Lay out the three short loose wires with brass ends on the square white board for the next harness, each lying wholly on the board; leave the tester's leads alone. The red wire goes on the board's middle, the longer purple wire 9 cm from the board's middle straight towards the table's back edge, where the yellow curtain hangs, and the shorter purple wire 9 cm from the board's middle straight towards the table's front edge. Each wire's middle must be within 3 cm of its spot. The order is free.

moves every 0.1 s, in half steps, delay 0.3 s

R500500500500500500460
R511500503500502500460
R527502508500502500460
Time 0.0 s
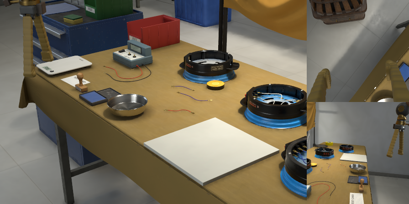C523 R396646675500600500520500598140

R555506515500506500500
R583510521500510500500
R605514528500510500460
R618514533501512499460
R622514534501514499460
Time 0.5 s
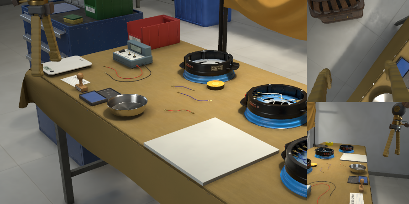C523 R405647677500600500523500597134

R623516533500514497460
R623516533500512497467
R622514534502512496500
R622514534502514496500
R623514533500514497500
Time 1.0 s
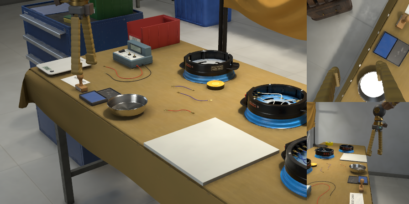C523 R437650686498600499535501594090

R623516533500512497500
R623516533502512496500
R623516533502514496500
R623514533502514496500
R623514533500512497500
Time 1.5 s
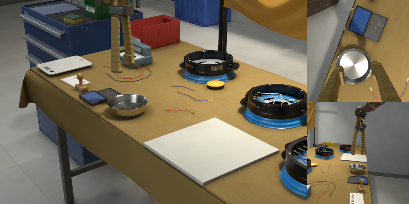C523 R471655695498600499546501589070

R623516533500512497500
R621524533502512496500
R613530531502510496500
R602538528500508497500
R584542523
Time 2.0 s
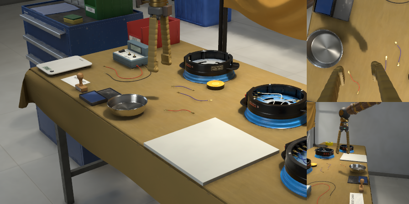C523 R504659705498600500557501582070

R563538518
R542526510
R524516505
hold
hold
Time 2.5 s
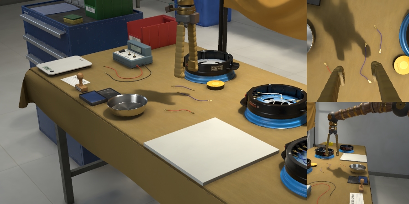C523 R527669711498600500561501580070

hold
hold
R501508499501508499460
R504520496500516500460
R507536490500528500460
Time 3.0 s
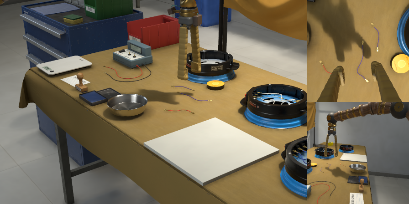C523 R529670711499600500561500580070

R512548489500538500500
R513552488500540500460
R512554489499538499460
R509550492500532497466
R506544495501522499500
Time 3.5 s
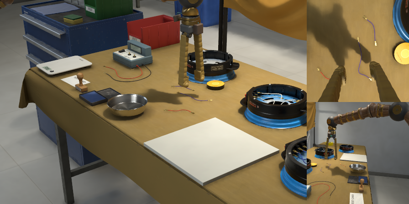C523 R531679709499600500578500563059

R503540497500514500500
R501534499
R500522500500502500500
R500514500
R500506500
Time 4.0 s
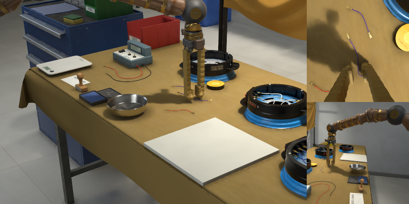C523 R533692708500600500590500544020

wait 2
R500504500
R500502500500500500490
R500502500500500500490
R500502500500500500490
hold
R499502499500500500492
R499502499500500500490
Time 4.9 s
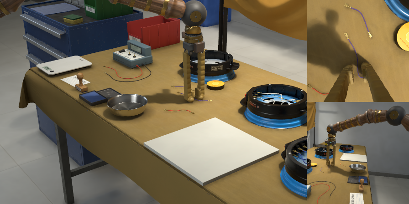C523 R533694708500600500590500543019

hold
hold
hold
hold
hold
hold
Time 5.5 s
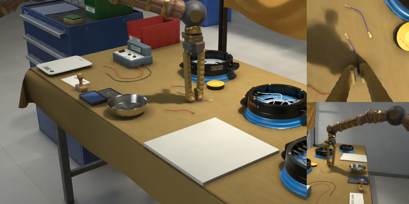C523 R533694708500600500590500543008

hold
hold
R500500500
R500490500
R499476501
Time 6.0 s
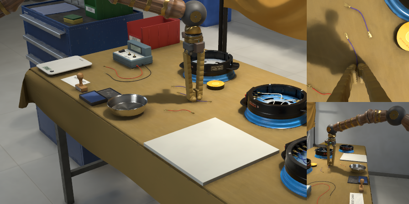C523 R533694707500600500590500543000

R499456501
R500446500
R500454500
R500468500
R500482500
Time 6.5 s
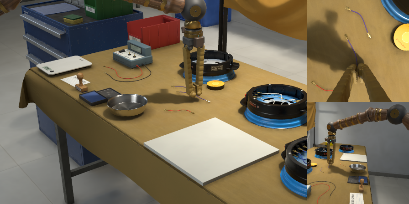C523 R533687708500600500590500543000

hold
hold
hold
hold
hold
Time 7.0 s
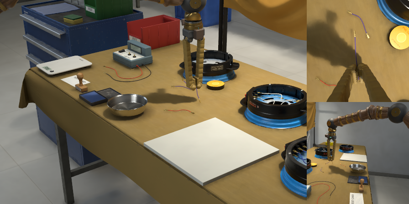C523 R533681708500600500590500543000

hold
hold
hold
hold
hold
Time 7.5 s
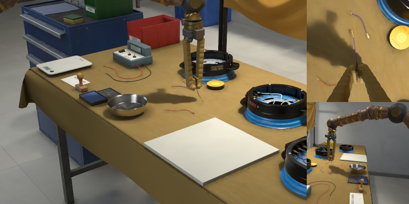C523 R533681708500600500590500543000

hold
hold
hold
R503498483
R510498464
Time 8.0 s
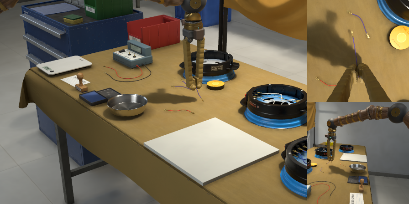C523 R533681708500600500590500543000

R517498433
R525496406
R530494388
R531496381
R533494377
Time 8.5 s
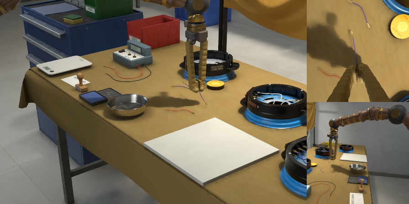C523 R536681697500600500590500543000

R531496375
R531494375499502499500
R533496377499502496500
R533494377497502491500
R534494378496500484500
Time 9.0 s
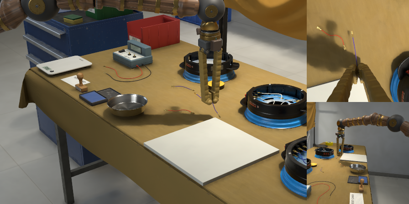C523 R544679664500600501590500543000

R532496385495500483500
R529502396495500483500
R524520415495500486500
R519532433496502490500
R513542455497502494500
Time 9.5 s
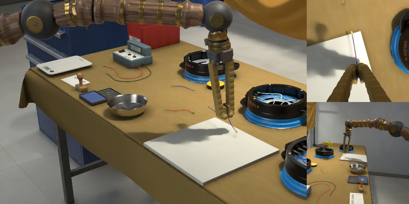C523 R553679631510599499590491542000

R508540473
R503532486
R500522492499500499522
hold
R501500499
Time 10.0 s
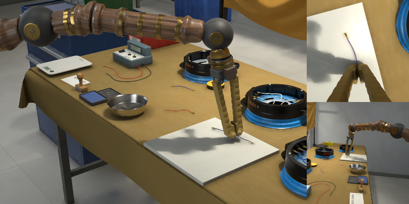C523 R557688618516599498590486542000

hold
hold
hold
hold
hold
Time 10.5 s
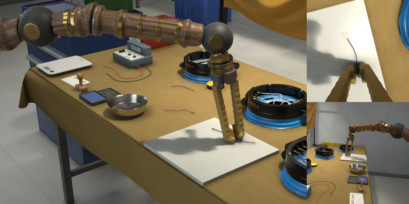C523 R557690617517599497590486542014

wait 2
R496486507499498501518
R490470515500494503500
R479458539500482508500
R464460561499470514500
R455472580499458520500
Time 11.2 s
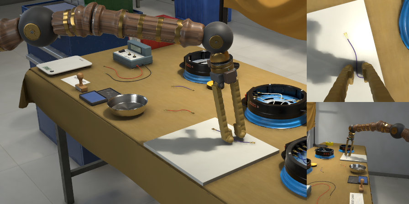C523 R557689617516599497590487542022

R449484586501448524500
R449500583501448518500
R452500580501452507500
R452498580500450503500
R449500586501446501500
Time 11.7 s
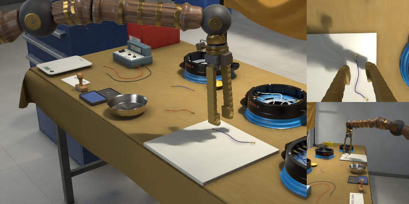C523 R547681634503600499573498568040

R447498590501446501500
R447496590501446501500
R449500592501446501500
R449504589501448501500
R452512583501458501500
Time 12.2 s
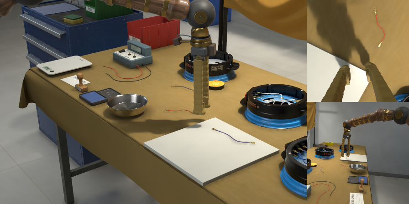C523 R533681657501600500532500595040

R459520571501472501500
R470524553501484501500
R480520535
R489512518500498500500
R497504506
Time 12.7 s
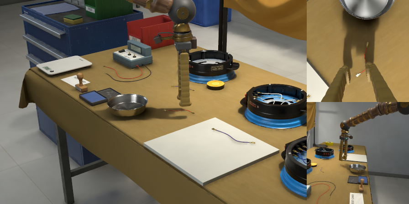C523 R520684680500600500490500600040

hold
R499500499501500501500
hold
R500500500500500500476
R500504500500498500500
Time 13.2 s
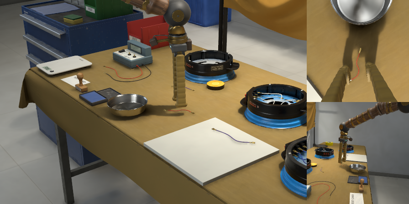C523 R518687685501600500487500599040

R499512499500494500500
R499522499500492500500
R497530500500490500500
R497528500
R500518500
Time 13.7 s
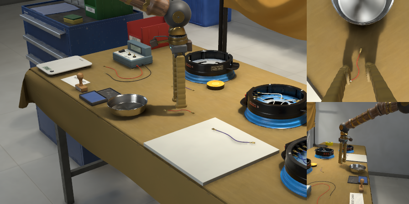C523 R517688685500600500485500599036

R500510500500498500500
R500504500500498500484
hold
hold
hold
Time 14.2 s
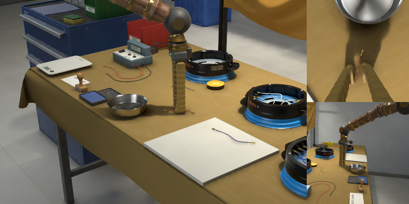C523 R517694685500600500480500598016

hold
hold
hold
hold
hold
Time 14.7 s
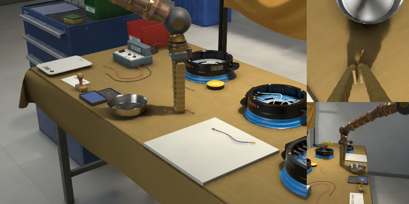C523 R517694684500600500479500598000

hold
R499502501500514500500
R499502499500530500500
R493500493500548500500
R485500481500558500500
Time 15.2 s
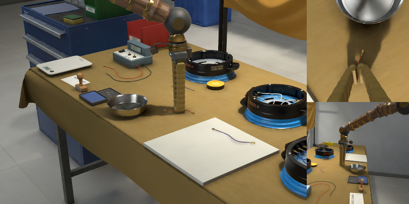C523 R517694685500600500479500598000

R471500469500548500500
R461500458500528500500
R455502452500512500500
R454502447
R452502449
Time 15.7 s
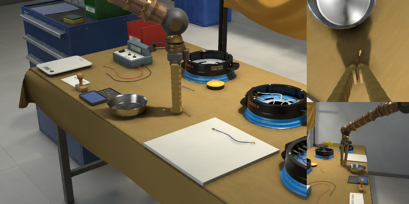C523 R514694681500600500519500598000

R451500447
R454500450
R455500449
R455500449500500500500
R455502452
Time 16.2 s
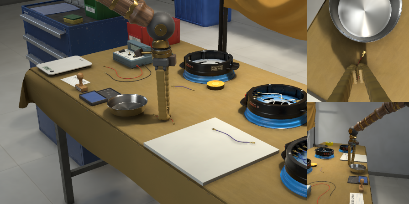C523 R502694668500600500525500597000

R455500449
R454500450
R454502450499494501500
R456500453500484500500
R466500463500462500500
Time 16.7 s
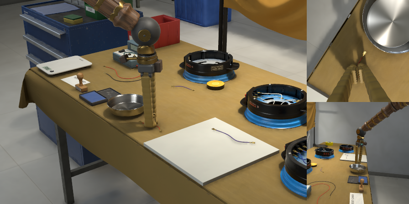C523 R490694654501600500525500597000

R477502472499442501500
R488500487499430501500
R495500494500424500500
R499500499500420500500
R501500501499420501500
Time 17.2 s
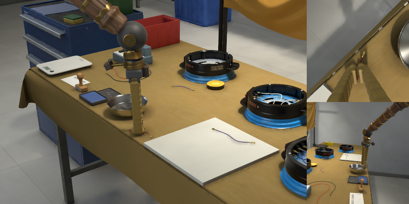C523 R480694643500600500498500600000

R501500501499422501500
R501500501500422500500
R501500501500422500500
R500500503500426500500
R500500503500442500500
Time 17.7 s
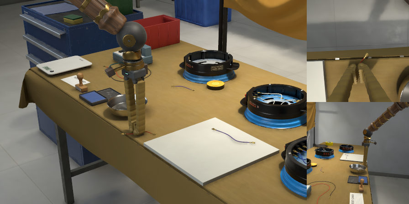C523 R479694643500600500432500573000

R500500500500460500530
R497490497500484500500
R493482496500506500500
R486484488501532499500
R478494479500552500500
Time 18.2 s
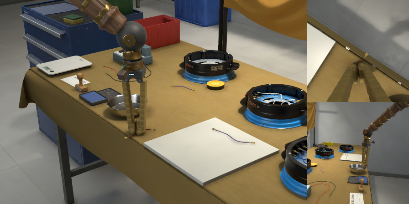C523 R479694643500600500403500522000

R471498472500564500500
R468498472500570500500
R471498475500562500500
R479498481500550500500
R485500487501534501500
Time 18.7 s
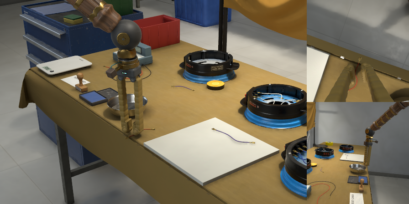C523 R475691639500600500415500553020

R490500493501520501500
R496498496499510501500
hold
hold
R500500500
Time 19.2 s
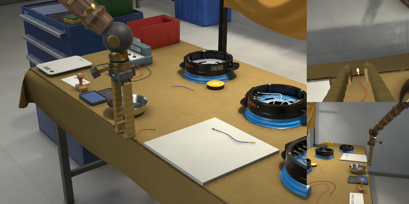C523 R469691634500600501444500583030

R500502500500500500490
R499508499500498500500
R499514499500496500500
R499518501500496500500
R499518501
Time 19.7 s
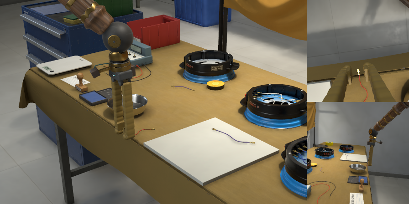C523 R469691634500600500445500583030

R500514500500498500500
R500510500
R500504500
hold
R500500500500500500480
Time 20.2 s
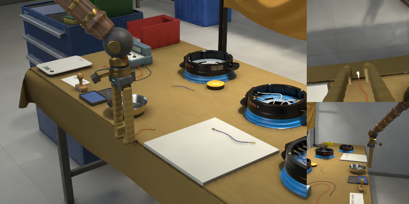C523 R469696634500600500443500582029

hold
hold
hold
hold
hold
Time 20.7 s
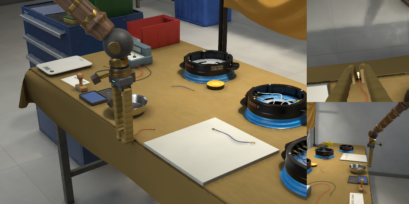C523 R469696634500600500443500582007

R500498500
R500490500
R500480500
R503464503
R508454506
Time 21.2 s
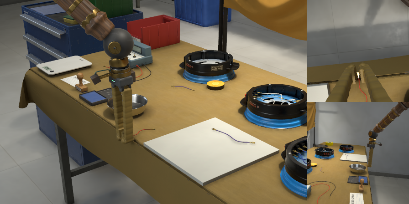C523 R469696634500600500443500582006

R519454512
R528464518
R525478518
R518488513
hold
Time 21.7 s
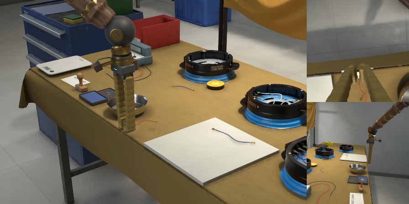C523 R472686635500600500443500582006

R503498500
hold
hold
hold
R511498498500510500500
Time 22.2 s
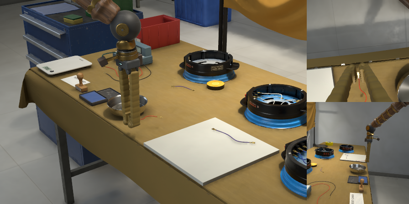C523 R475684638500600500443500582006

R523498492500522500500
R542498486500538500500
R557498479501552499500
R570496476501562499500
R577496475499570499500
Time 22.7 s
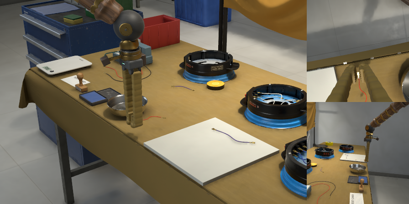C523 R479683636500600500453500588006

R577494475499572499500
R577496475499572499500
R579496473500572497500
R577496472500570497500
R573496473500566497500
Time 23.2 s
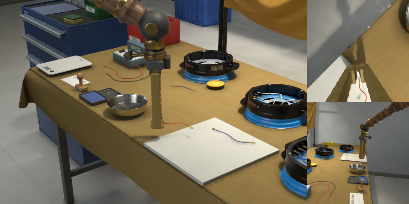C523 R498682630499600500513500599006

R567500476499560499500
R559512481499550499500
R550524483499540499500
R537532487500526497500
R524536491500514497500
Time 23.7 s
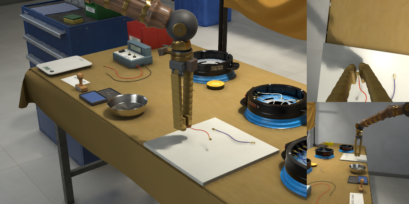C523 R518682623499600500568500573006

R514528495
R509520497499502499516
R504508499
hold
hold
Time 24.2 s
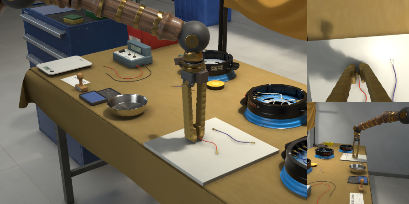C523 R526690620500600500580500560006

hold
hold
hold
hold
hold
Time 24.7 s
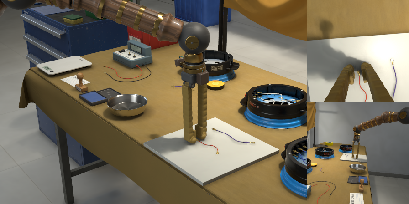C523 R526691620500600500580500560022

hold
R500484506500500500514
R499468520
R500456550
R500456579500498500500
R500468606
R501486622500498500500
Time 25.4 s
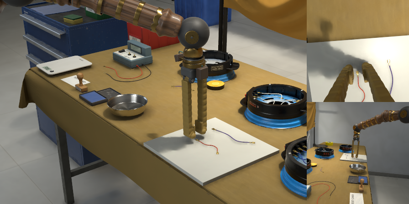C523 R526686623500600500580500560023

R500498629501498501500
R500498629501496501500
R500500626
R500500626
R501498627501498499500
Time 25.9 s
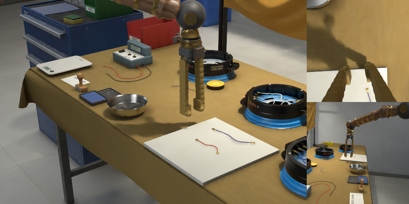C523 R526681654500600500579500562037

R501498627501496499500
R501498627
R501500627501498501500
R501500627501498501500
R500502626503498500500
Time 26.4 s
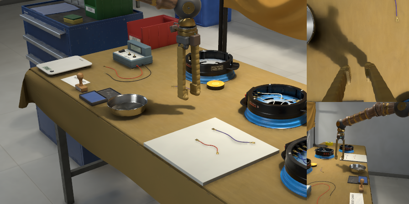C523 R526681689500600499577500564037

R498504624503498500500
R500510620503498500500
R500520603501498499500
R500526579
R500526552
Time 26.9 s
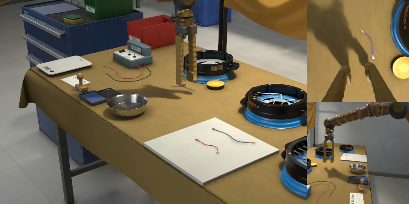C523 R526682724500600499576501565037

R500520533
R501508513
R500502503
hold
R500500500
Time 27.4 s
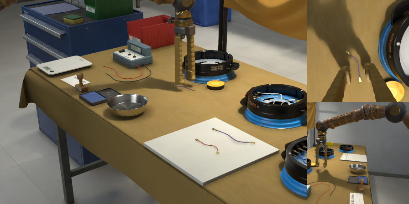C523 R527687740500600499575500566037

R500502500500498500480
R500514500
R500528500
R499532499
R499526499
hold
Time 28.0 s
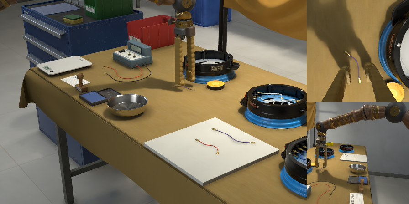C523 R527689740500600500575500566036

R500506500
R500506500500500500492
R500506500500500500492
R500506500500500500492
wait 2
R500506500500500500492
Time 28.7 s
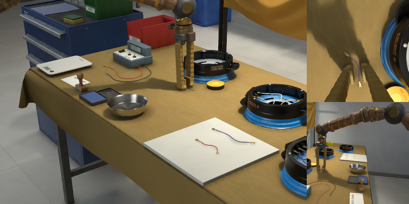C523 R526694740500600500575500566017

R500506500500500500491
hold
hold
hold
hold
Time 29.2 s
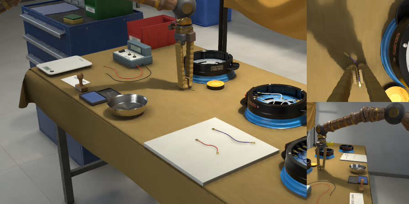C523 R527694740500600500575500566000

hold
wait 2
R496502490500498500500
R492502477500494500500
R486502458
R481502444500498500500
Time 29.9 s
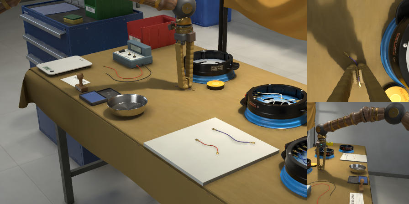C523 R527694740500600500575500567000

R480502434
R478502436
R477502434
R478502433
R478502438
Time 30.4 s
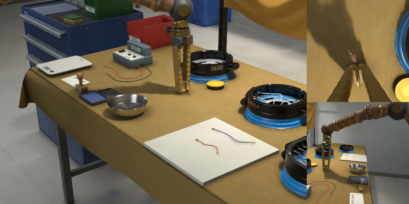C523 R523694728500600499573500569000

R480502434
R478502436
R478502436
R480502434
R478502436
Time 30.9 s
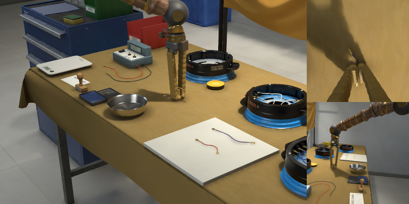C523 R517694711500600500573500568000

R478502436
R478502436
R478502436
R478502436
R480502437
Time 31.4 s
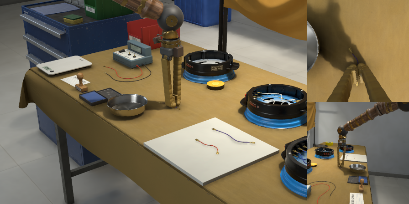C523 R511694694500600500573500568000

R480502437
R478502436
R480502437
R475502438500502500500
R472502441499506501500
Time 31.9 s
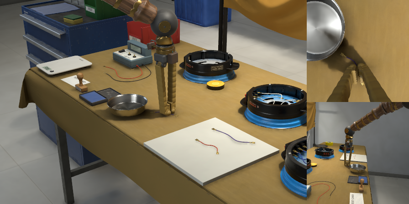C523 R506694678500600500573500568000

R468502445499512501500
R464502446500516500500
R459502453500520500500
R453502456499524501500
R452502457499528501500
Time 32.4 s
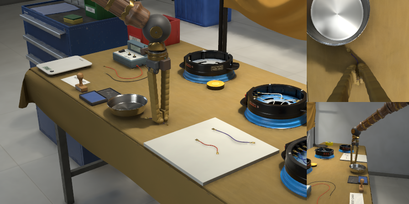C523 R498694662500600500577500564000

R453502459499528501500
R453502459499526501500
R455502460499528501500
R457502463500536500500
R463502466501546499500
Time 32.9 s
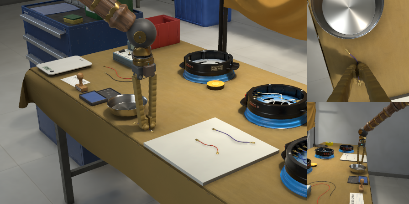C523 R486694650501600500590500544000

R474502472500558500500
R482502484501568501500
R492502494501574499500
R499502499500576500500
R500502500500576500500
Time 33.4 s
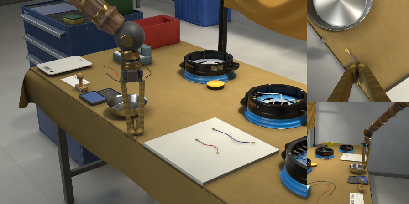C523 R477694642500600500600500502000

R501502501500576500500
R501502501500574500500
R501502504500568500500
R501502501500542500500
hold
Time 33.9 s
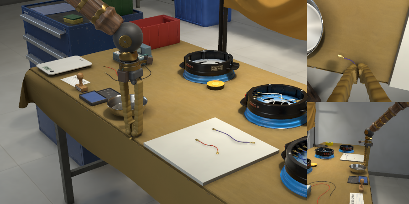C523 R476694641500600500577500436000

R501502501500502500500
hold
hold
R501502501500512500500
R500500500500522500530
R495490494
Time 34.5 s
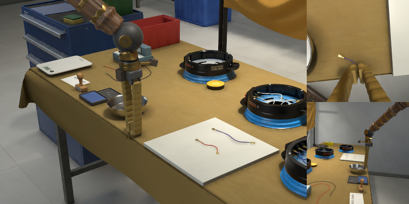C523 R476694641500600500558500418000

R488482487500498500500
R474482475500482500500
R460492466500472500500
R466496469500476500500
R478498482500484500500
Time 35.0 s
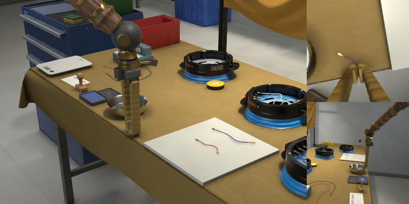C523 R475692640500600500550500414002

R490498493
hold
R499500499499498501500
hold
R500500500500500500500
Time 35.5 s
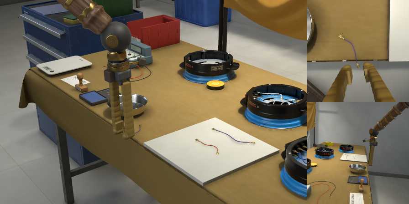C523 R468691634501600500565500424030

R500500500500502500490
R501506499500504500500
R503512500500506500500
R503518500
R500520500500502500500
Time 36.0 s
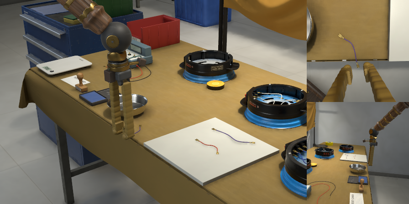C523 R468691634500600500565500424030

R500516500
R500510500
hold
hold
R500500500500500500480
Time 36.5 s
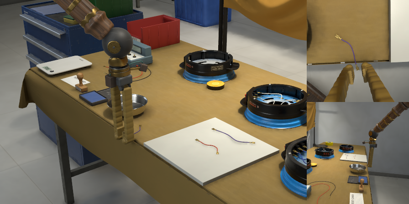C523 R468696634500600500562500422020

hold
hold
hold
hold
hold
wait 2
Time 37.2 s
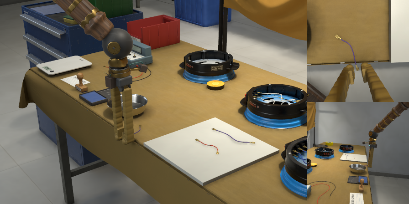C523 R468696634500600500562500422015

hold
hold
R500498500
R500490500
R500480500
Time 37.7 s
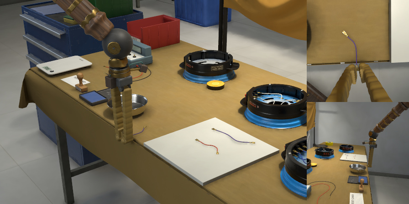C523 R468696634500600500562500422006

R504466502
R507454504
R518454513
R529462519
R526476517
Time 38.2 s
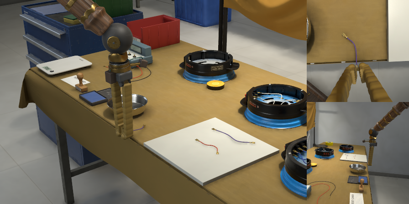C523 R469691634500600500562500422006

R519488512
R508496506
hold
hold
R500500500
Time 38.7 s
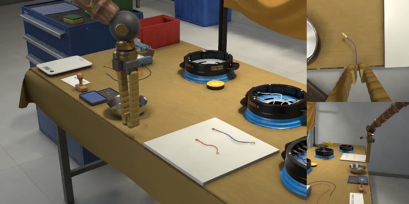C523 R475684638500600500562500422006

R501500499
R509500492500494500500
R518498481500486500500
R533498462500474500500
R546498446500462500500
R556496434500454500500
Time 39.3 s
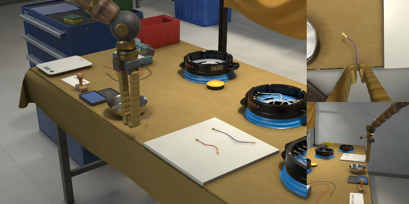C523 R475684637500600500564500423006

R562496429499450499500
R565496426500448497500
R565496426500448497500
R566496425499448499500
R565496426497448497500
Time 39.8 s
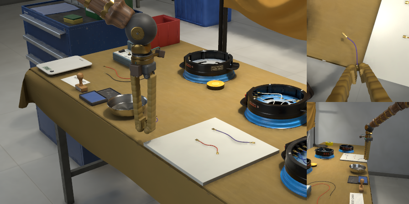C523 R488683622499600500587501451006

R564496424499448499500
R564496427499450499500
R559500434499452499500
R553502440499458499500
R546514449499466499500
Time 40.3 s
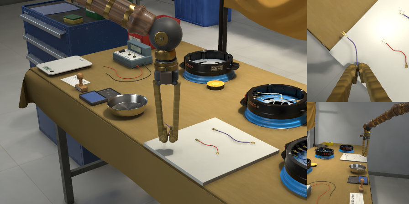C523 R506681602499600501600501498003

R538526459500474497500
R528534468500484497500
R518534478499492499500
R510528488
R506518495499498499516
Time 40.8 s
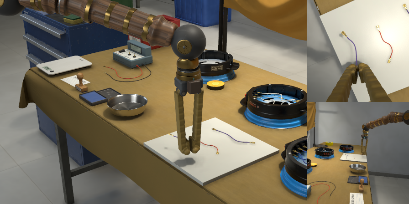C523 R520684587499600501594501534003

R501508499
hold
hold
hold
R500500500
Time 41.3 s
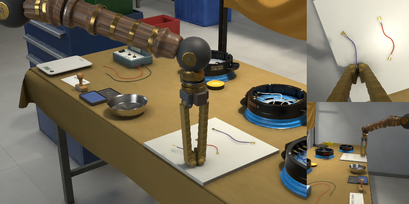C523 R523691583500600500593500538006

hold
hold
hold
R499486501500500500540
R497466500500500500540
R491438503500500500540
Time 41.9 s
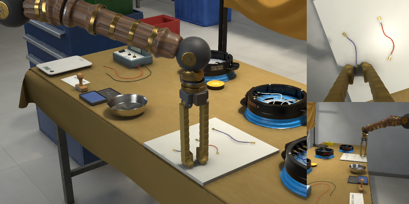C523 R523691583500600500593500538022

R481418506500500500540
R468404510500500500540
R456406514500500500540
R453418517500500500539
R457436515
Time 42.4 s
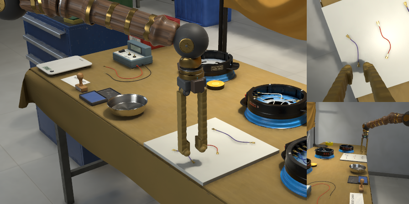C523 R521678584500600500593500538032

R467460512
R479474506
hold
R497496500
hold
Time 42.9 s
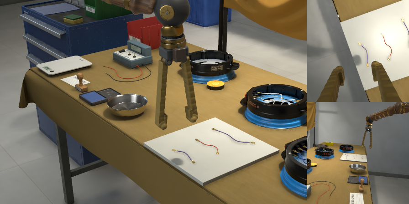C523 R510659587501600500593499538077

hold
hold
hold
hold
hold
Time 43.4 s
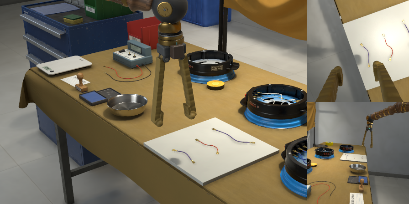C523 R508658588500600500593500538080

hold
hold
hold
hold
hold
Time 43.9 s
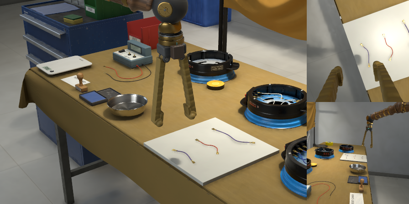C523 R509658588500600500593500538080

hold
hold
hold
hold
hold
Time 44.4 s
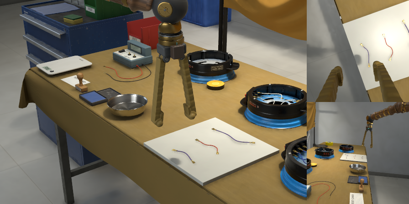C523 R509658588500600500593500538080

done
